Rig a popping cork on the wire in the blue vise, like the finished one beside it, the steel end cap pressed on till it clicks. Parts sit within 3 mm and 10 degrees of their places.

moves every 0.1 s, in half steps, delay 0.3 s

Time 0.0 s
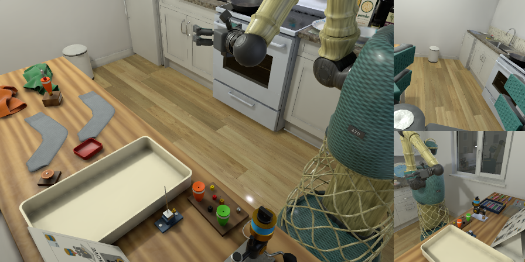C540 R512587483462513592592506538112e601508497

hold
R500502497
R493510492501494496500
R483526480498486489500
R472544467498480483500e461510509
R463560453497472478500e447514511
R457576438496462472500e438518513
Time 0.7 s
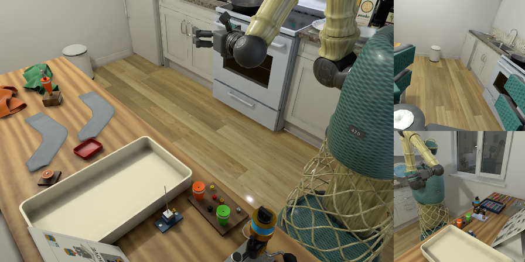C540 R510589481459514590591504541112e601508497

R457590423494456468500e428524516
R462602410495448464500e420532520
R470610396494442461500e412538524
R482614384493438460500e407544528
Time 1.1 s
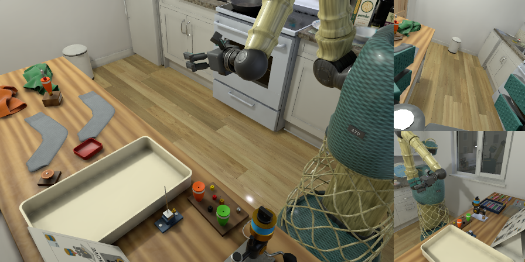C540 R502603469443525578578489561112e590511499

R493612375490434460500e405550534
R510606370489430462500e405556537
R524596371487430463500e409560539
R536580375485432469500e413564543
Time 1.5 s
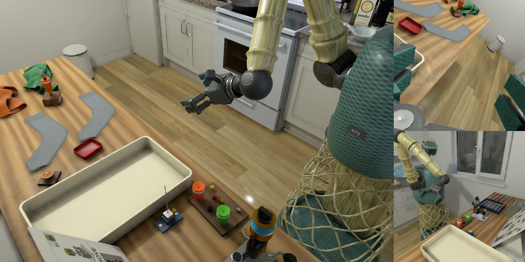C540 R496628446426547548540474588112e571519502

R545564379485432474500e419568545
R550548390484436478500e425566544
R552534404483442482500e433564543
R551520418484448485500e445560541
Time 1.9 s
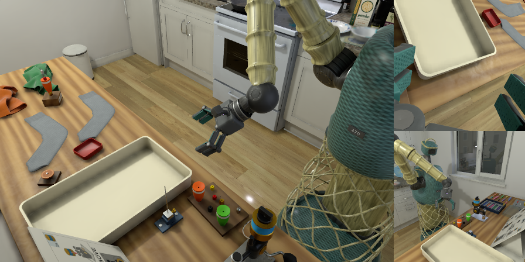C540 R501648417427568504485478596112e551532508

R547510430484454488500e454554538
R539504447485462494500e463546533
R531500461488470496500e470538527
R522498474491480496500e480526520
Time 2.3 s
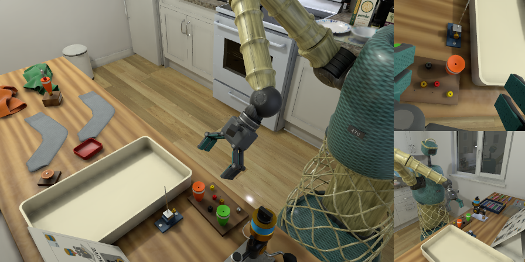C540 R512654397442575469445492583112e537545515

R512498487494488498500e489516512
R506498495e494508508
hold
hold
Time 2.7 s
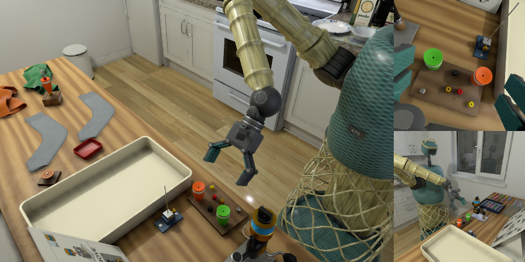C540 R518655390452574454430500572112e531553520

R501500498500508500495
R501502498500516500484
R504502498500524500500
R504504498500530500481
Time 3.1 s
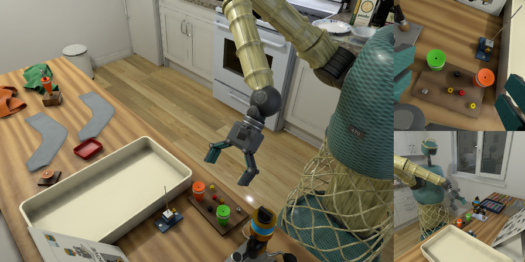C540 R518655389452574453430500571112e530554521

R505504496500534500500e510486443
R505504496501538498485
R507504498501538498500
R507504498502538501486e515488436
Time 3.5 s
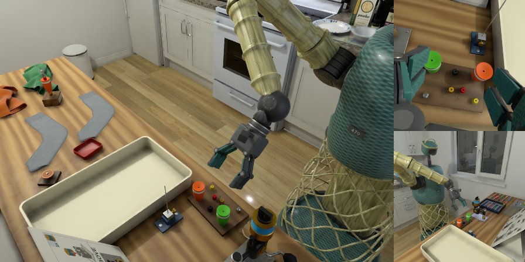C540 R519655389443574463445500584083e532551513

R506504499502538501500
R506504499500538500487
R507502498500536500500
R507504498500536500486e513498442
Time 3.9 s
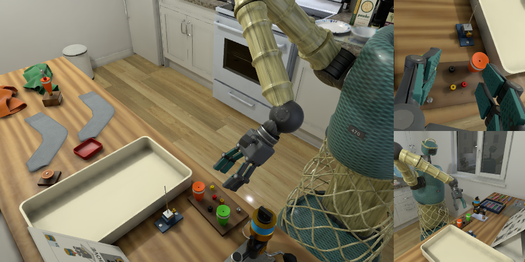C540 R520656389435574481472500596059e535548499

R505504496501538498500
R504508498501538498490e511504446
R500518500502534501500e504512451
R496530502502528501500e498518456
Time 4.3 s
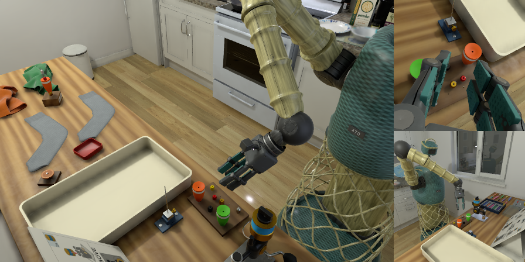C540 R521657388433574500500501600034e538546487

R488544503500516500500e489524467
R482550504e486526479
R484546505e485524486
R489536504e487520490
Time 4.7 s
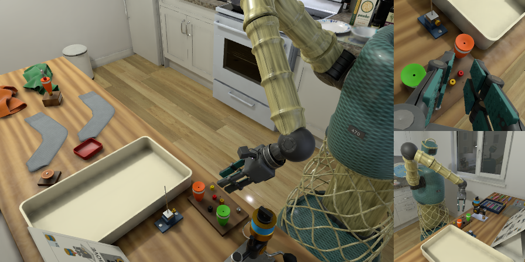C540 R521662388435574516524500597026e539549476

R494520501
hold
hold
hold
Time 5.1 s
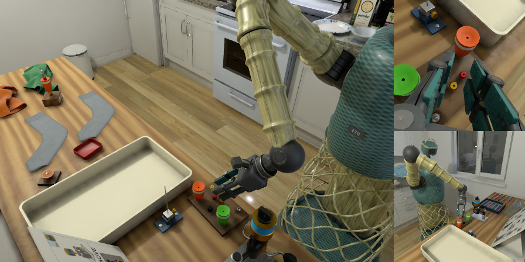C540 R518672389435574516525500597026e536554472

hold
R496518502
R492536504
R493542502e485524486
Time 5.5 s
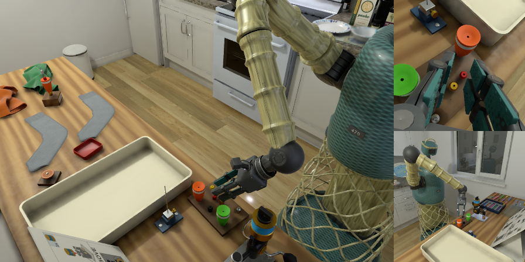C540 R517672389435574516524500597026e536554472

R497536500e487524488
R499524502
R500512500
hold
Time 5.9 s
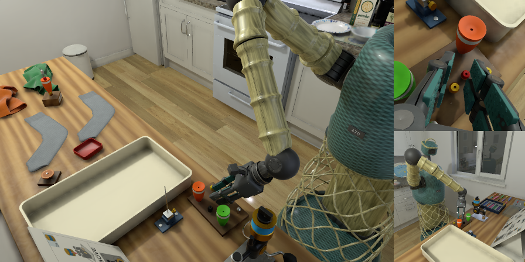C540 R516679390435574516524500597026e534557470

R500502500
R500500500500500500482
hold
hold
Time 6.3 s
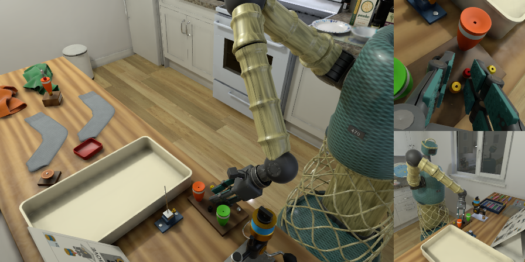C540 R516682390435574516524500597026e533560469

hold
hold
R500490500
R500478500
R502464501
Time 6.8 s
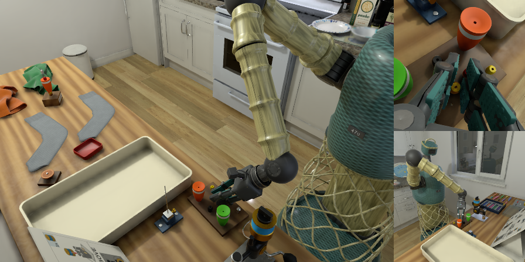C540 R516682390435574516524500597014e533560469

R502456501e507480520
R501458498e506484519
R500468500e508486513
R500482500e505492506
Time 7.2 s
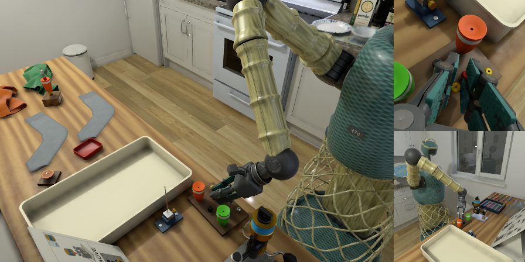C540 R516677390435574516524500597014e535557470

hold
hold
hold
R501484498
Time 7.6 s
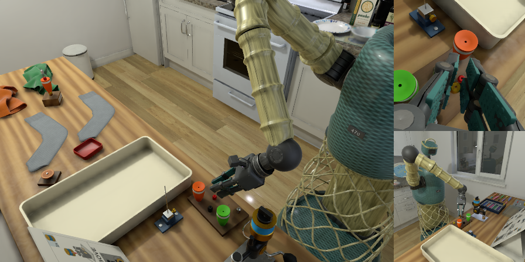C540 R516670390435574516524500597014e536554474

R501464496500496500500
R489446492500488500500e507478535
R474436488500478500500e500480550
R464442485500470500500e497486558
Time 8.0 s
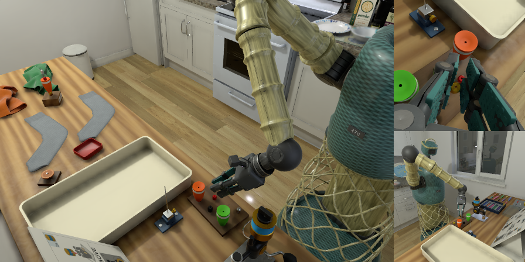C540 R516669390435574516524500597014e536553474

R456450482500466500500e493492560
R453456483500466500500e489500559
R453460483499466502500e484504558
R452466484499466502500e484508555
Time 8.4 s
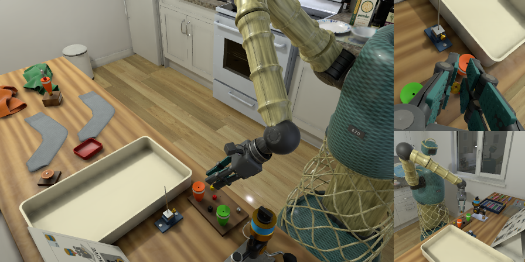C540 R511657387433574506509500600014e537549484

R452468484499466502500e484512555
R452470484500466500500e482516554
R452470484498466499500e482518551
R453474483497466500500e481522548
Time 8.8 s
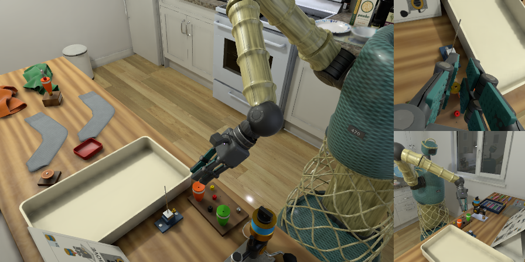C540 R500648383434574489483500599014e534549496

R455478484499466502500e481524543
R461486486500470500500e482524534
R468494489500476500500e484522525
R482506494499486502500e488518513
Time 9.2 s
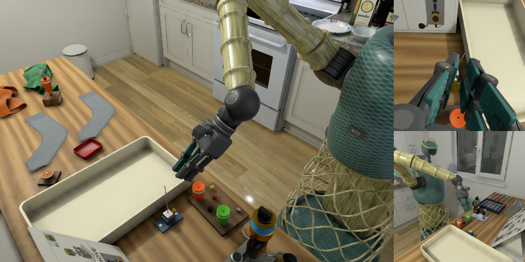C540 R490642380439574472458500591014e530553507

R492512497
R500510497500498500500
hold
hold
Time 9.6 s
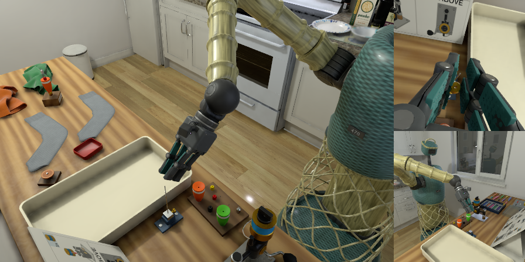C540 R482640377445574462443500582014e527558512

hold
R486498495
R471500489
R468504486
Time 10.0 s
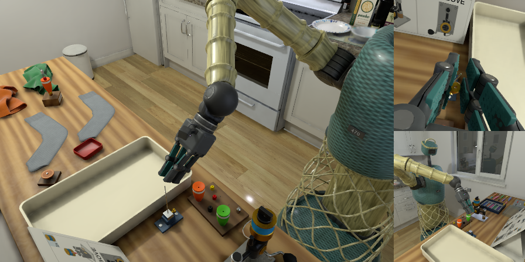C540 R482642377445574461442500581014e526559512

R473508490e490514490
R486504495
hold
hold
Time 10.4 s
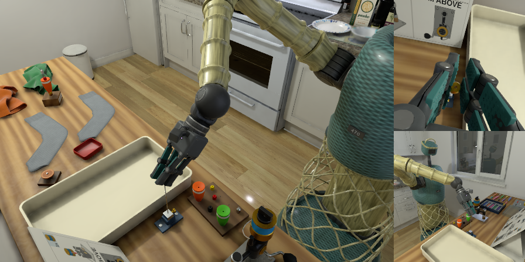C540 R477642375445574461442500581014e525560510

hold
hold
R500500500
R500502500
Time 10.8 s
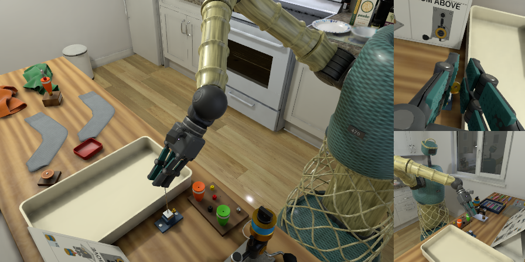C540 R476643375445574461442500581014e525561510

R501506498
R501510498
R501510498
R500510500
R500512500
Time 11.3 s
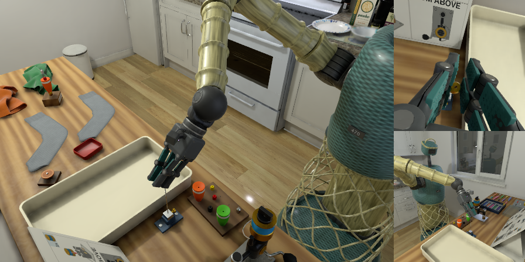C540 R475644375445574461442500581014e524561509

R500508500
hold
hold
R500516500
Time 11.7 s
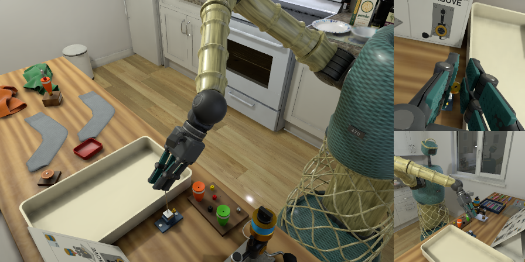C540 R475646375445574461442500581014e524562509

R500534500e489516494
R501550498e484524491
R501558498e486524489
R500562500e485526486
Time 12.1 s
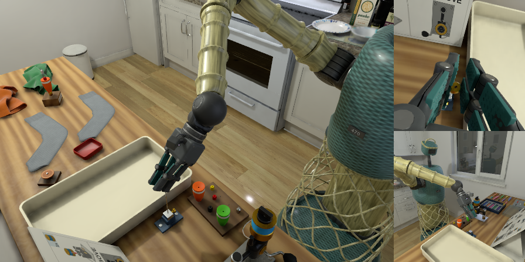C540 R475648375445574461442500581014e524562508

R500562500e485526486
R501562498e484528485
R502558501e484530488
R502544501
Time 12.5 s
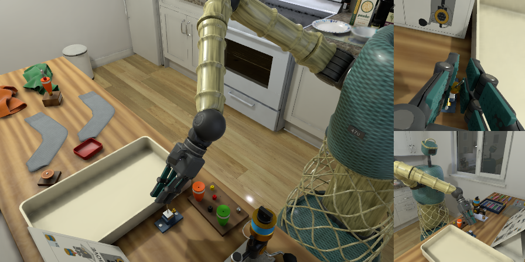C540 R475661375445574461442500581014e520568506

R502530501
R503518500
R501510498500500500514
R500504500
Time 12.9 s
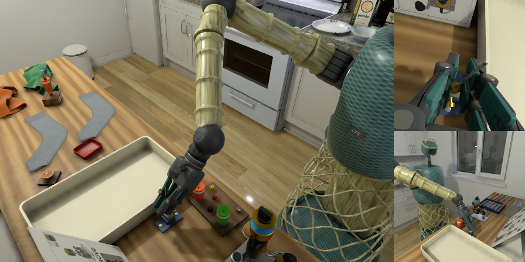C540 R475673375445574461442500581014e517573503

hold
hold
hold
hold
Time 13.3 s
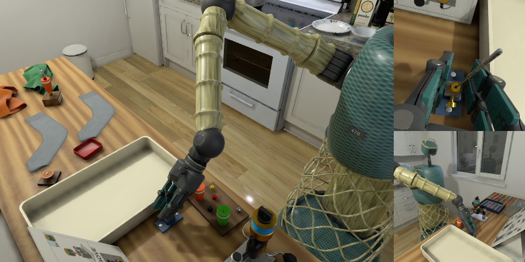C540 R475675375445574461442500581028e517575502

hold
R512484507
R525468516
R543450529e515470541
R557440540500500500510e519464554
R569446551500496500500e524464565
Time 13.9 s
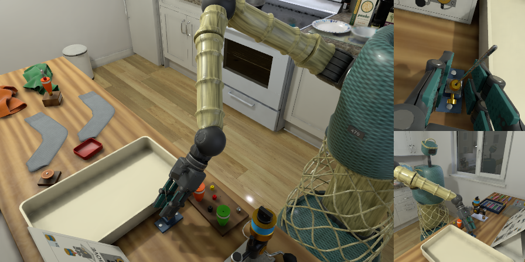C540 R477673376445574461442500581028e517574503

R577460557500492500518e523470572
R576478559501488498500e516484572
R568496553501488498503e512494561
R535516526e500504527
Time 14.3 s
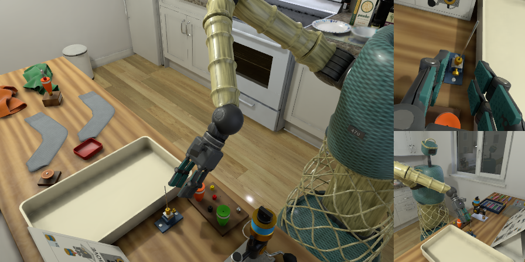C540 R490662385446574460440500580041e521566514

R501526498501496498500
R493522490501498498500
hold
R502498501
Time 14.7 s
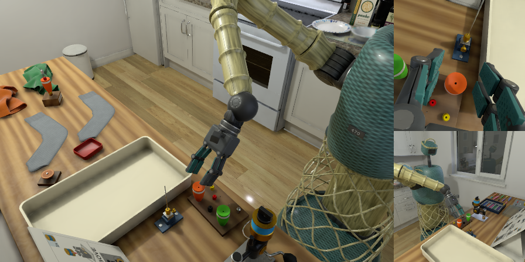C540 R501662394449574456435500576052e524565526

hold
hold
hold
R501498498
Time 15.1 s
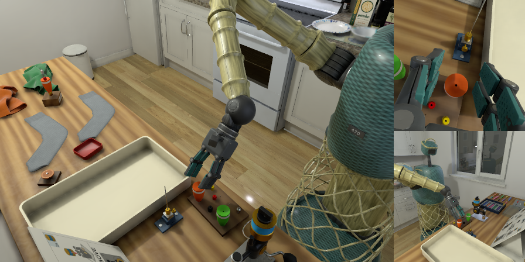C540 R500663393449574456435500576052e523566525

hold
hold
hold
hold
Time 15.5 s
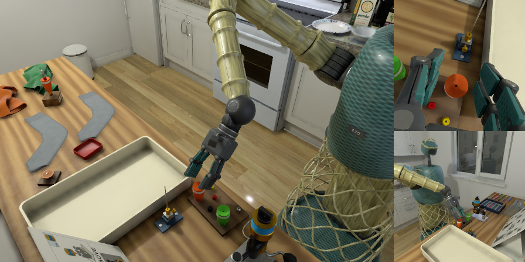C540 R500663393449574456435500576052e523566525

R496512499
R491526498
R491534498
R494536498e486524492
R497530500e486524495
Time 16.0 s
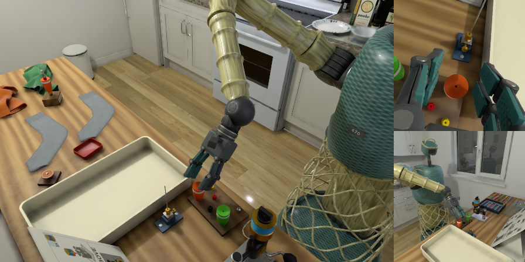C540 R500665393449574456435500576052e522566525

R500522500
R503514500
R503508500
R500502500
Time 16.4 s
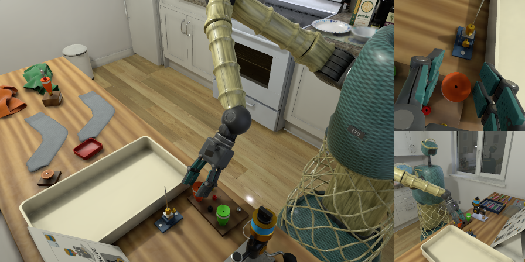C540 R498672393449574456435500576052e519571523

hold
R500500500500500500480
hold
hold
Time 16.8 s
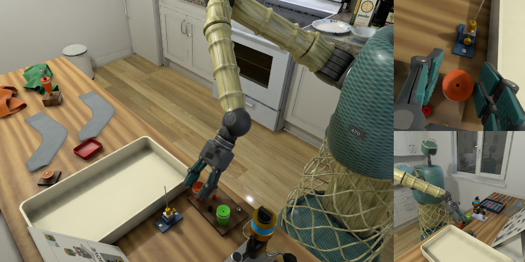C540 R498674393449574456435500576052e519572522

hold
R500498500
R501490498
R501478498500500500494
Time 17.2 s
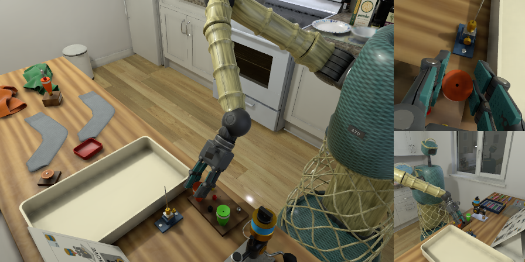C540 R498674393449574456435500576037e519572522

R500464500
R502456501e515478514
R500460500e512482511
R500470500e510486507
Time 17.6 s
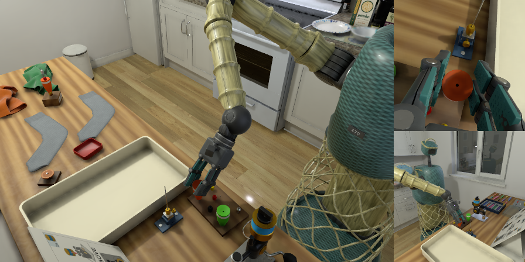C540 R498671393449574456435500576037e520570523

R501482498
hold
hold
hold
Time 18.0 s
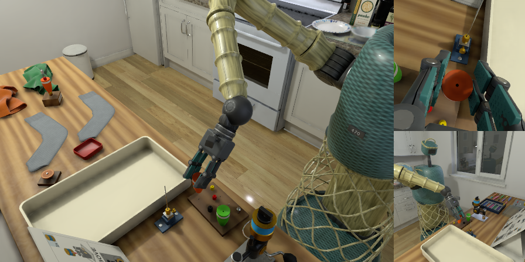C540 R498663393449574456435500576037e522566525

hold
hold
hold
R502500501
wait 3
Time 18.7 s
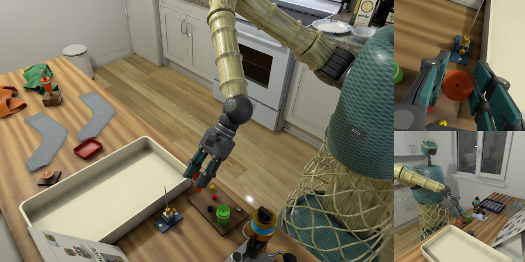C540 R498663393449574456435500576037e523566525

R500480500
R500458500
R492434491500502500500e521470506
R477420478502504501500e521468496
R457418463502506501500e519470482
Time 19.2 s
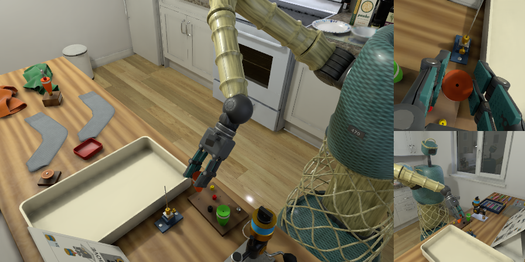C540 R498661393449574456435500576037e523565526

R446422455500506500500e514474468
R439428452500506500500e509482462
R437434451499508502500e503488455
R440460453499508502500e497498450
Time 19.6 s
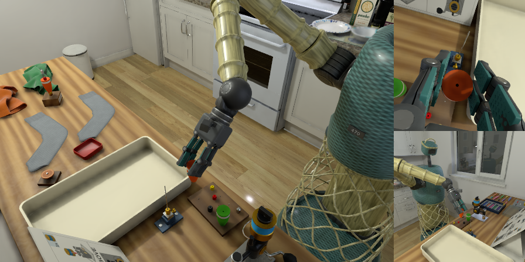C540 R493645388448574458437500577037e528558525

R449488457e493506452
R472510474499502502500e493510470
R490518493
hold
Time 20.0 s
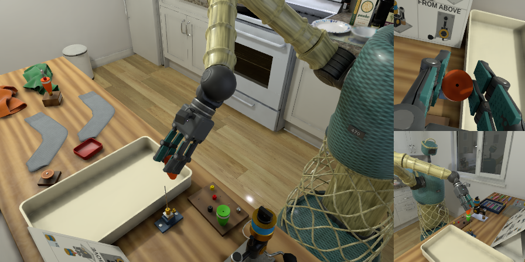C540 R480632378446574461441500581037e529555515

R502504501
hold
hold
hold
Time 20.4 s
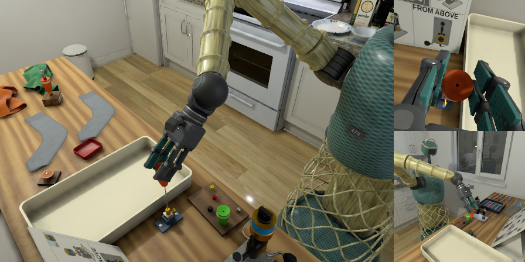C540 R476634375445574461442500581037e527557511

R503502500
R503506500
R500510500
R500510500
R500508500
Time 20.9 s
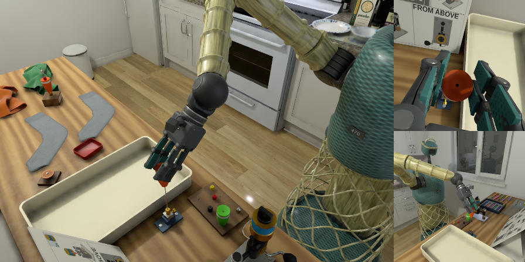C540 R476634375445574461442500581037e527557511

R501506498
R501508498
R500508500
R500504500
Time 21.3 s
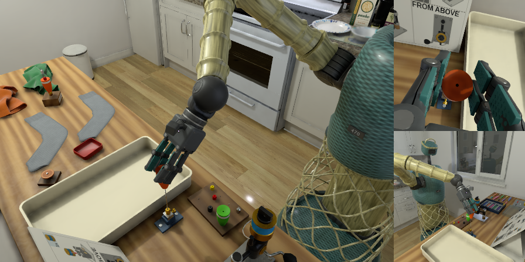C540 R476637375445574461442500581037e527557510

hold
hold
R502516501
R502536501e490514493
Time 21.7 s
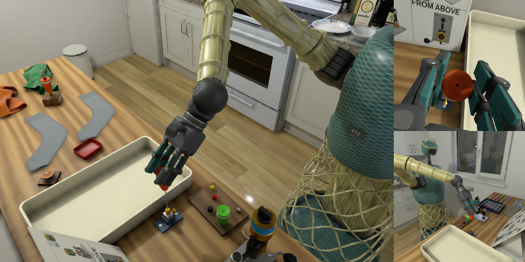C540 R476638375445574461442500581037e527558510

R501554498e486522489
R501564498e484524485
R501566498e484524485
R503562500e484526485
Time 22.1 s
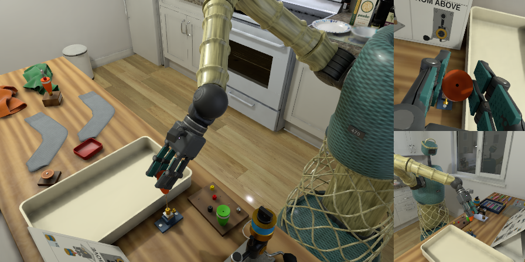C540 R476643375445574461442500581037e526559509

R502550501e486522489
R500536500e490516493
R500522500e495510494
R502512501500500500515e498506496
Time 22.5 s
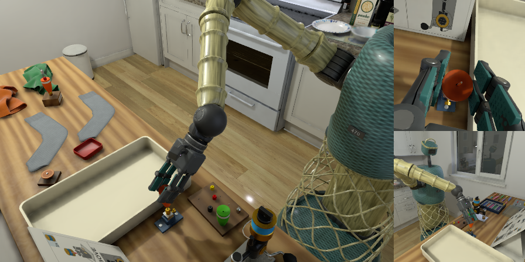C540 R476657375445574461442500581037e522564506

Re498502499
hold
hold
R501500498
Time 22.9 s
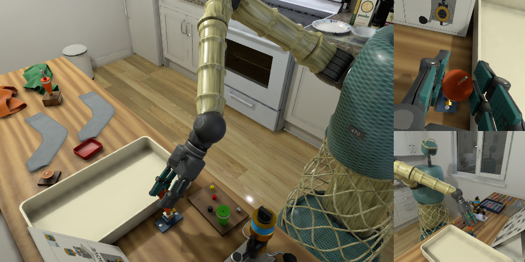C540 R476662375445574461442500581045e521567505

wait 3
R510488507
R522474514
R535456523e516474532
R546450532500500500494e519470542
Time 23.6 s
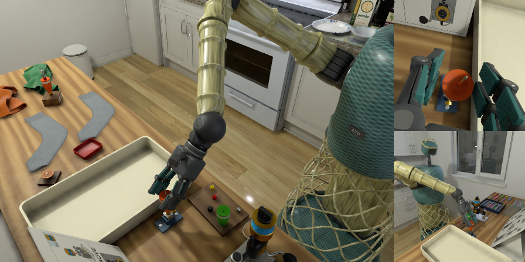C540 R476662375445574461442500581052e521567505

R561468538500498500500e518474546
R576494542500494500488e514484545
R579518541501490498500e507496540
R580532540501490498492e501504536
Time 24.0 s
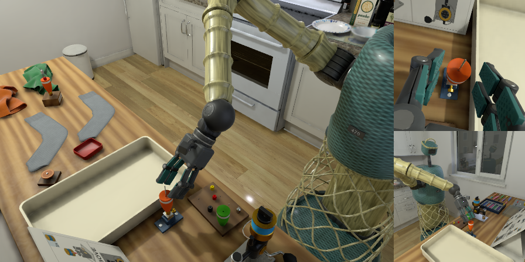C540 R483654380445574460442500581050e524562512

R580542537500490500500e495512526
R575548533500490500495e490518520
R559556524501490498500e487524508
R542556514501492498500e482528497
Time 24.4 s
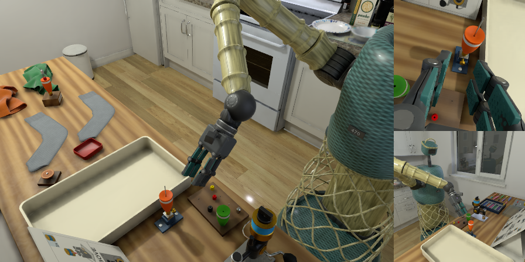C540 R500656389448574457437500578029e526560521

R517546500e484524488
R499532492e488518483
R496514492
hold
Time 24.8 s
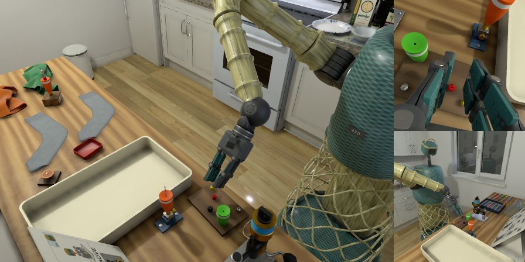C540 R513668395451574454432500573024e523565523

hold
R500500500
hold
hold
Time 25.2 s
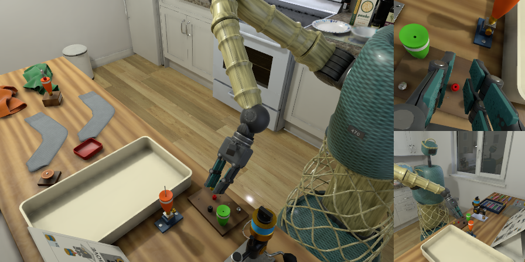C540 R513672393451574454431500573024e521567521

R496518499
R491536498
R490544497
R494540498e482530491
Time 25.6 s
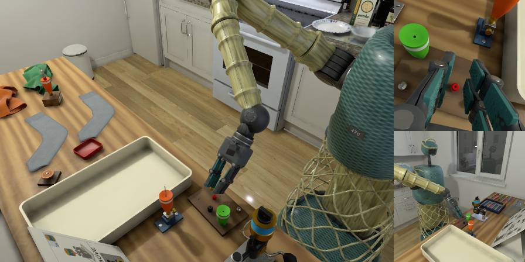C540 R513672393451574454431500573024e521567521

R498526499
R500514500
hold
hold
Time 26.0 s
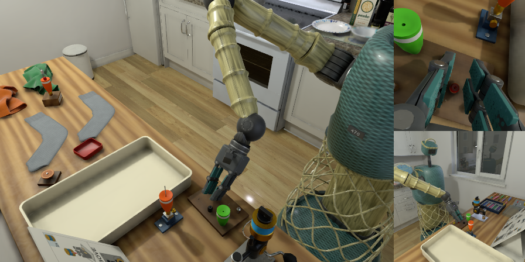C540 R511681393451574454431500573024e518573518

R502500501500500500483
hold
hold
hold
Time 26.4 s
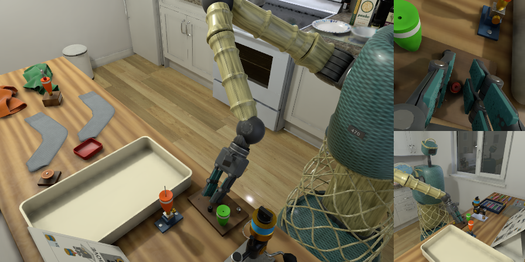C540 R511683393451574454431500573024e517574518

R501498498
R501490498
R500478500
R500464500
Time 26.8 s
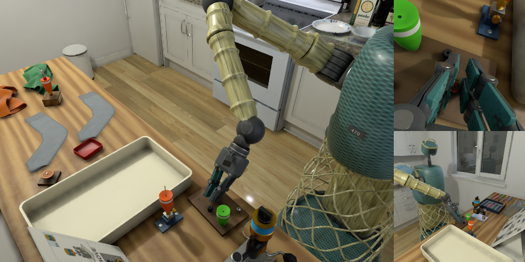C540 R511683393451574454431500573013e517574518

R500456500e515474514
R501460498e513478512
R500470500
R500484500
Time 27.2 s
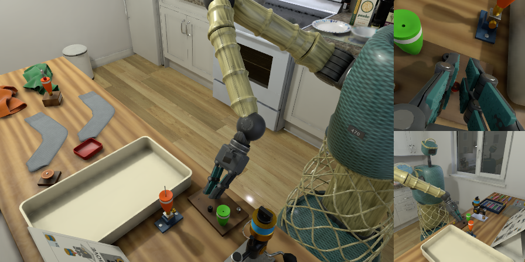C540 R511678393451574454431500573013e519571519

hold
hold
hold
R502480501
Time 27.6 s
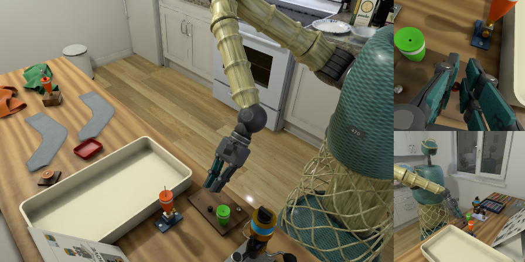C540 R511672393451574454431500573013e521567521

R500460500
R485442494500502500500e522470511
R466430482502504501500e522468507
R449428472500506500500
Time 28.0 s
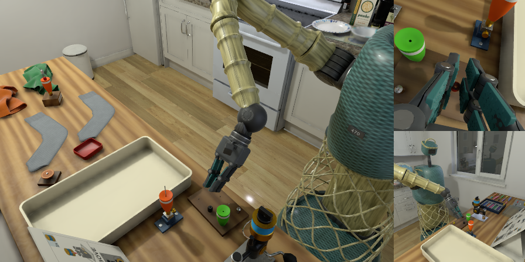C540 R511670393451574454431500573013e522566522

R438432466500508500500
R431436461500508500500e511478476
R427442458500508500500e504490471
R422450457499508502500e502494464
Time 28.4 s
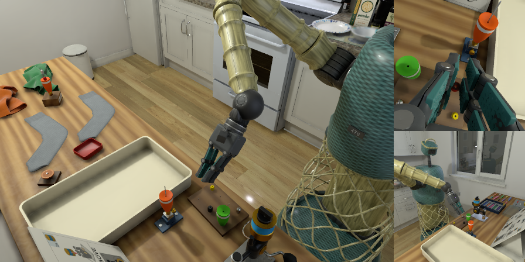C540 R504656390450574455434500575013e527559523

R423458460500508503500e499500462
R432476464500508503500e493506460
R447500471499506502500
R469516482499504502500
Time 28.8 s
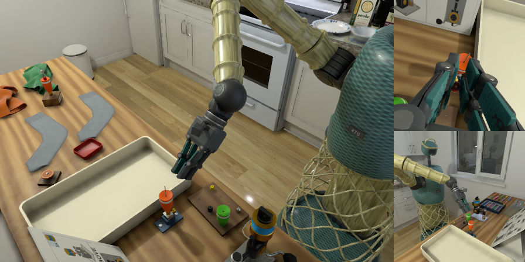C540 R488643381448574458438501579013e529556516

R489520494
R502510501
hold
hold
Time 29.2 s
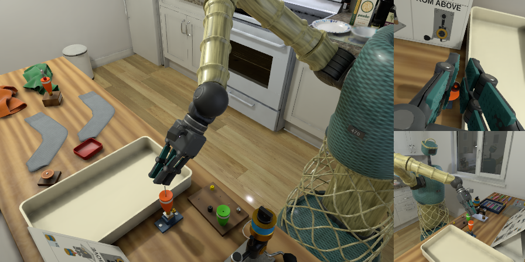C540 R476641375445574461442500581013e527558509

hold
R500502500
R500506500
R500508500
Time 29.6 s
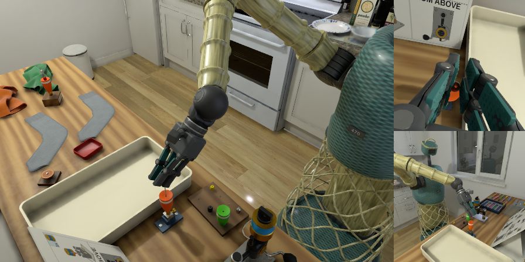C540 R476643375445574461442500581013e527558508

R501510498
R503510500
R503508500
R500508500
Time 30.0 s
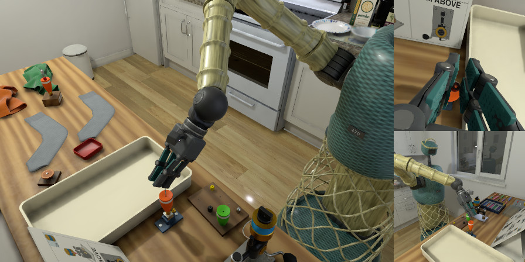C540 R476644375445574461442500581013e526558508

R500508500
R500506500
hold
hold
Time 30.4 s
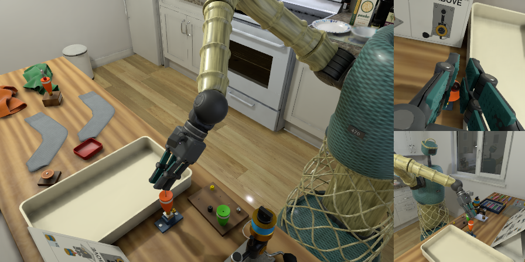C540 R476646375445574461442500581013e526559507

hold
R501514498e493512500
R501530498
R500534500
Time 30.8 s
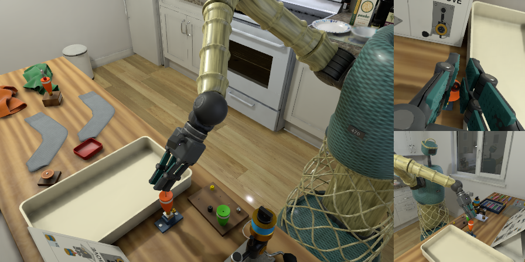C540 R476647375445574461442500581013e526559507

R500526500
R503516500
R503510500500500500513
R500506500
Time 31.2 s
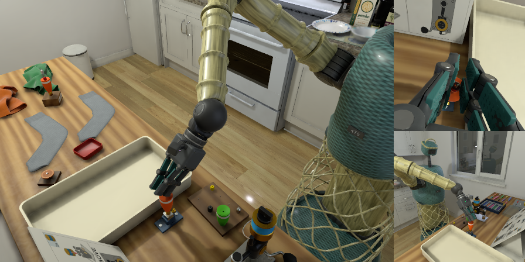C540 R476653375445574461442500581013e524561506

hold
hold
hold
hold
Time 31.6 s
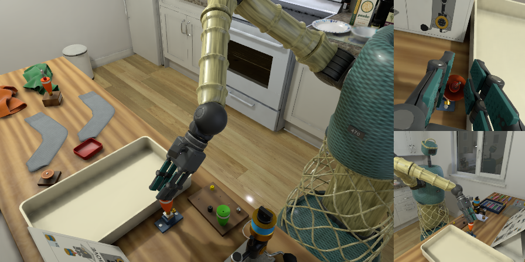C540 R476654375445574461442500581026e524562505

R511488506
R524474515e508486523
R538456526e513478540
R553448532500498500500e521470548
R576472529500490500500e520476547
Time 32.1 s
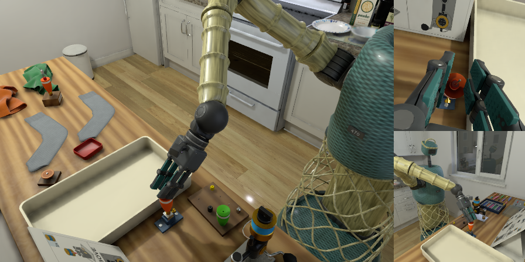C540 R477653376445574461442500581026e524561506

R590504522499482502497e511490543
R595528516498478503497e501502536
R593538512497476500500e492512527
R592544511497476500500e489518522
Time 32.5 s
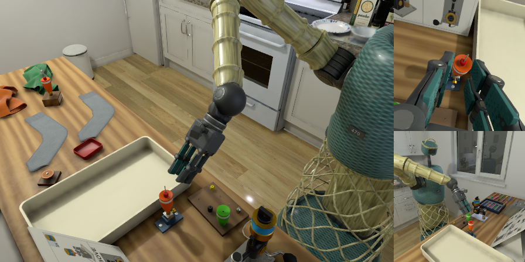C540 R491646382447573458438500578026e528556516

R593548509496476502500e485524514
R592550506496474502500e481530508
R588552503499474502500e477534500
R574556498499478502500
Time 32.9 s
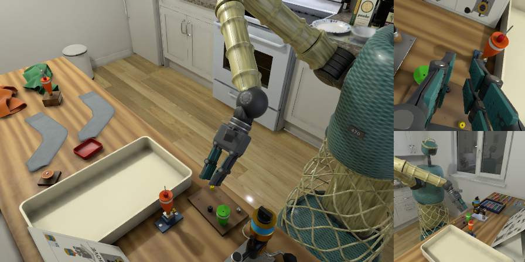C540 R512654385454571447425500566023e527558522

R559556491497482500500
R532546484497488500500
R508532483
R498516489
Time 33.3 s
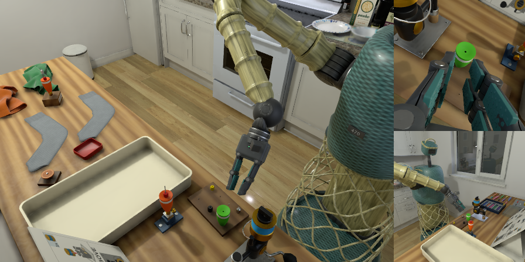C540 R529666385462569439415500552023e522566521

hold
R502500501
hold
R498504499
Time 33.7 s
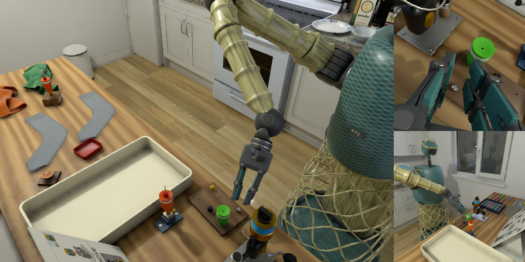C540 R532672383464569437413500549023e519571517

R494518495
R489534492
R489540492e481536486
R494540495e480534493
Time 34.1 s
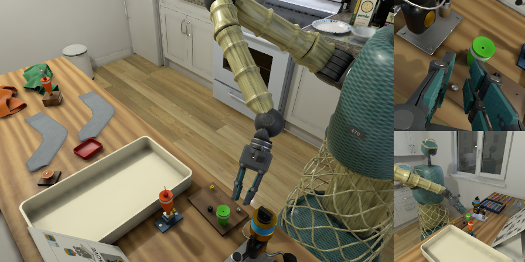C540 R531673383465569437413500549023e519571517

R500528500e488526493
R502514501e494512498
Re497504500
hold
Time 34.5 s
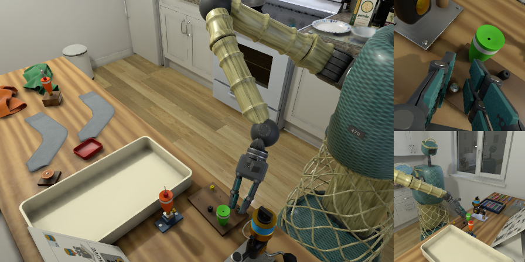C540 R529682381465569437413500549023e515578514

R501500498
R501500498500500500477
hold
hold
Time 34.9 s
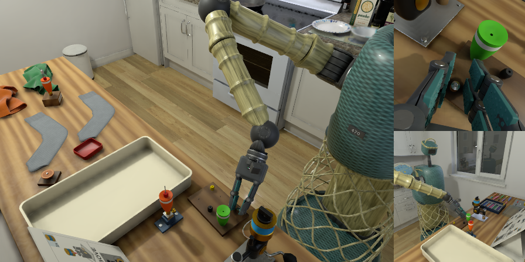C540 R529683381465569437413500549023e514580514

hold
hold
R500490500
R500478500
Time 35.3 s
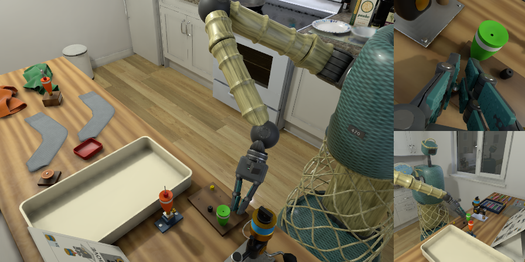C540 R530683381465569437413500549011e514580513

R503466500
R503458500
R500460500e518468513
R500468500e514476511
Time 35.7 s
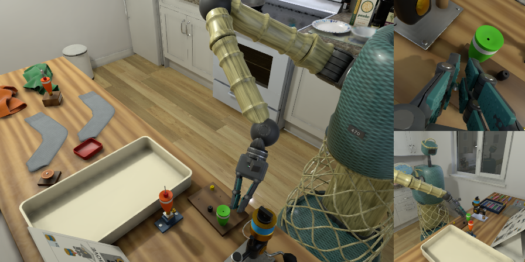C540 R529680381465569437413500549011e515578514

R500482500e508486506
R501494498e502496501
hold
hold
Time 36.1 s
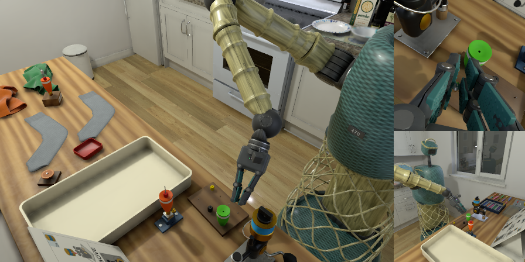C540 R530672382465569437413500549011e519571516

R499482502
R495462504
R478444503503506500500e527458517
R456436499503512500500
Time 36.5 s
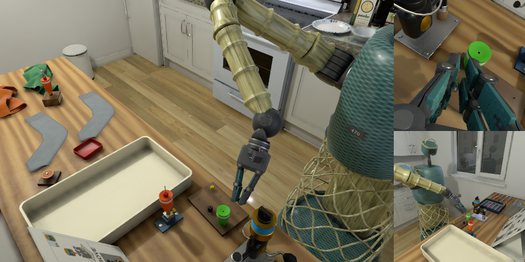C540 R530671381465569437413500549011e519571516

R434436491500516500500
R421440489500520500500
R414444488500522500500e518472496
R412448487500522500500e512482491
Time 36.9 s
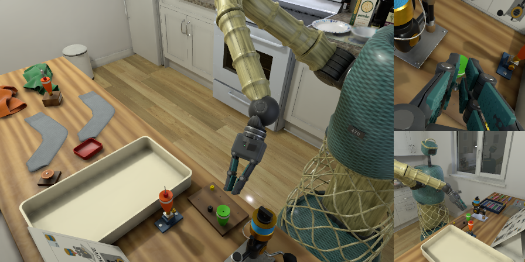C540 R522659382461569439416500554011e524563520

R411454486500522503500e510484483
R409458485500522503500e510486477
R406462485500522500500e505492474
R408468486500522500500e500496470
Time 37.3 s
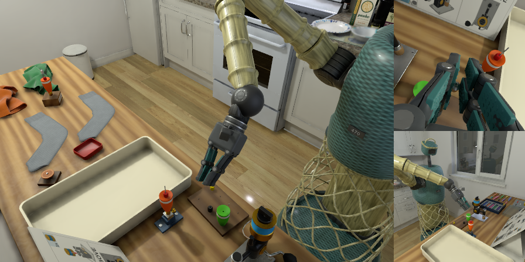C540 R503647379452570446426501567011e528556519

R420488487500520503500e495504466
R437506491500516503500
R465518494
R488518499
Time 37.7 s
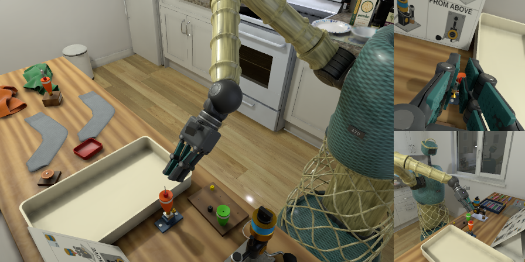C540 R483639376444570455437501578011e530554514

R502512501
hold
R501502498
hold
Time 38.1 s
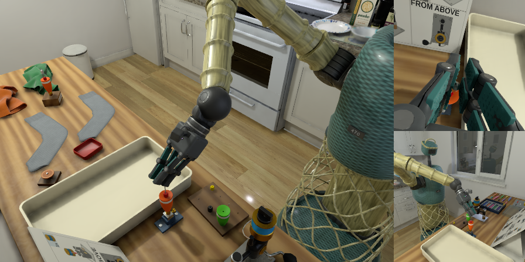C540 R476642375441569458442500581011e528556509

hold
hold
R502500501
R502506501
R500508500
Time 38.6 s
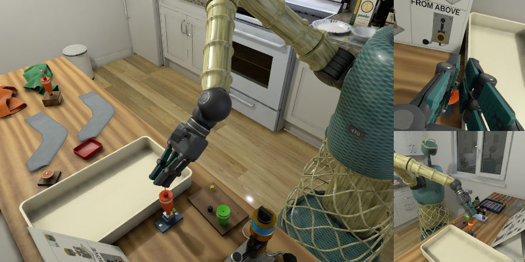C540 R476643375441569458442500581011e528556509

R500510500
R501510498
R503510500
R500506500
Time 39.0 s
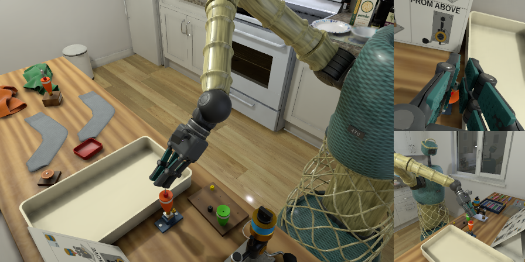C540 R476644375441569458441500581011e528556508

R500502500
hold
hold
hold
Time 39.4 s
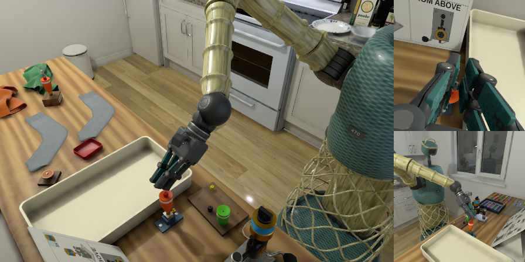C540 R476646375441569458442500581011e527557508

R500498500500502500510
R500498500500502500508
R501498498500500500500
hold
R501494498
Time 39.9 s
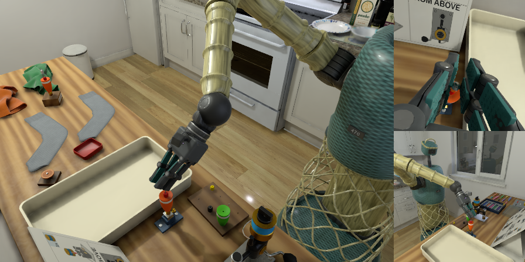C540 R476646375441569458442500582021e527557508

R500484500e500500507
R500476500
R500476500
R501484498
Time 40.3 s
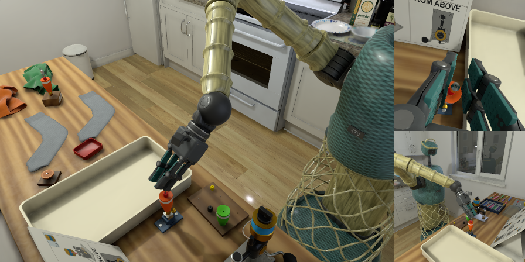C540 R476645375441569458442500581020e528557508

R501494498
hold
hold
R500500500500500500481
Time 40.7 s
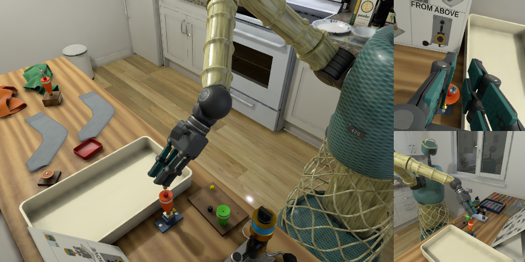C540 R476641375441569458442500581020e528555509

hold
hold
hold
R501504498
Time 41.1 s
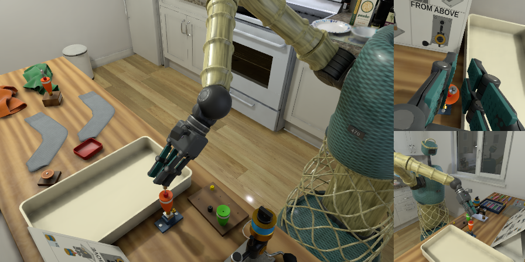C540 R476641375441569458442500581012e528555509

R501512498
R500516500
R500516500
R500516500
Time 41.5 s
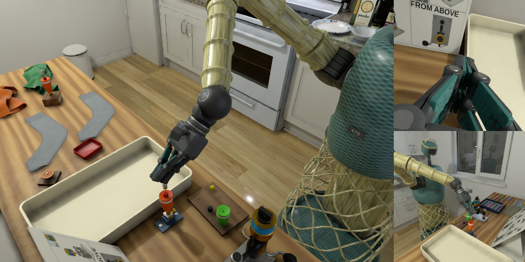C540 R476641375441569458442500581000e528556509

R498522499
R497528498
R497532498e488518493
R495536496
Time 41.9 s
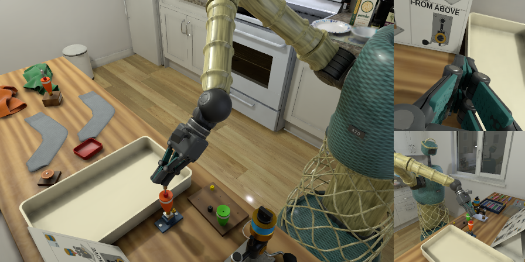C540 R476643375441569458442500581000e528556508

hold
hold
R497522498
R498510499
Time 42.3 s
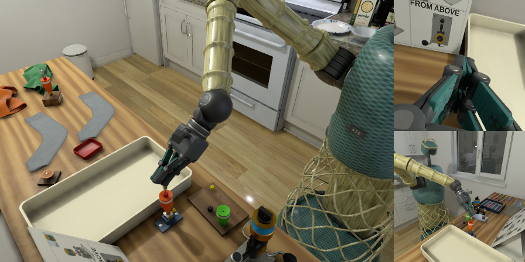C540 R476643375440568457442500581000e527557508

R500498500
R500488500501500498515
R502486501
hold
R501498498
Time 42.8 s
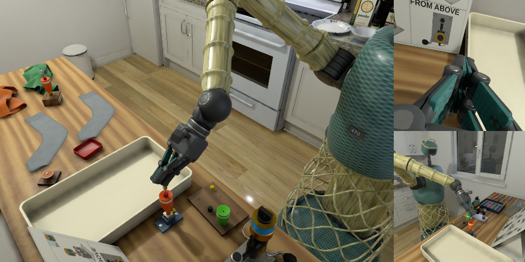C540 R476643375441569458442500581000e528556508

R500502497
R500510500
R502518501e490512500
R502522501
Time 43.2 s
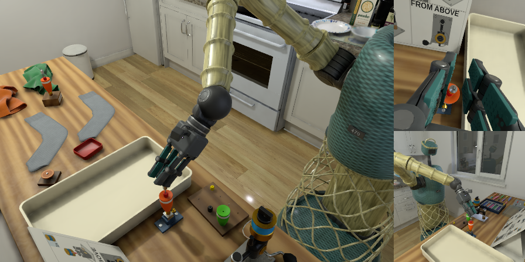C540 R476641375441569458442500581021e529555508

R500522500
hold
R503502500
hold
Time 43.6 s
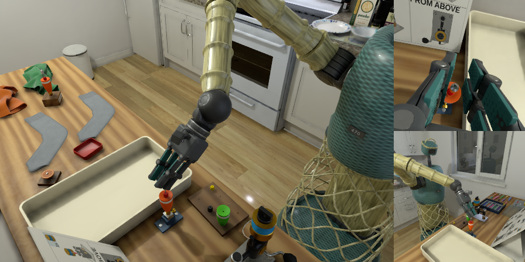C540 R476645375441569458442500581021e527557508

R500500500500500500487
hold
hold
hold
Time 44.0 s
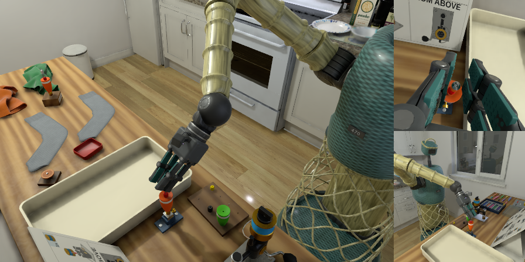C540 R476646375441569458442500581021e527557508

hold
R501498498500500500496
hold
hold
R500496500
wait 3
R500498500
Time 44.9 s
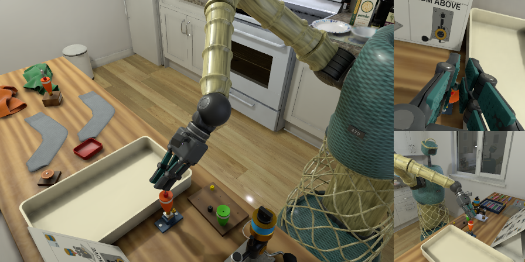C540 R476646375442570458442500581012e527557508

hold
hold
hold
R500500500
hold
hold
hold
R500500500500500500510
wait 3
R504496501500500500505
R514482508
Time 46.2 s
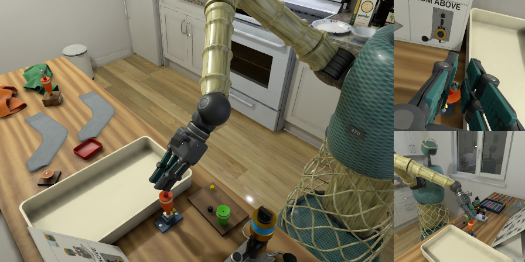C540 R476646375442570458442500581022e527557508

R527466517499500502510
R541448528e523472540
R553436537500500500509e529466549
R554432538e533464552
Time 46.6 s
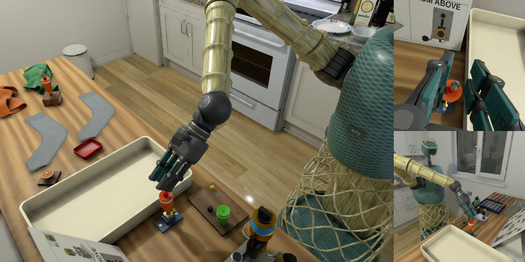C540 R477645376442570458442500581027e528556509

R551438535501500498504e533470547
R538454526e524478535
R524470515e516486522
R512486507e508492509
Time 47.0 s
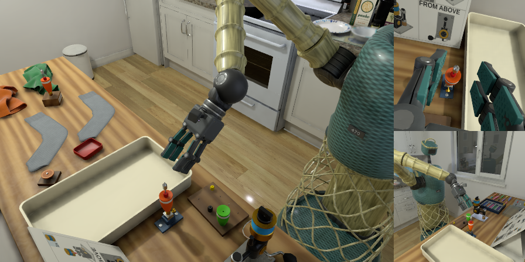C540 R487632383441569458442500581046e534549519

Re502498501
hold
hold
hold
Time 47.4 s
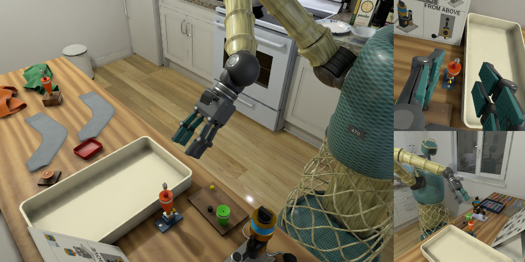C540 R494625388441569458442500581050e538546525

hold
hold
hold
hold
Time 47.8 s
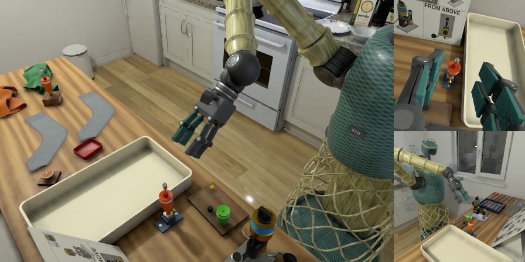C540 R493625388441569458442500581050e538546525

hold
hold
hold
hold
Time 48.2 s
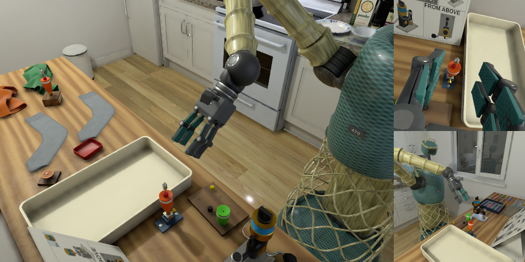C540 R493625388441569458442500581050e538546525

done
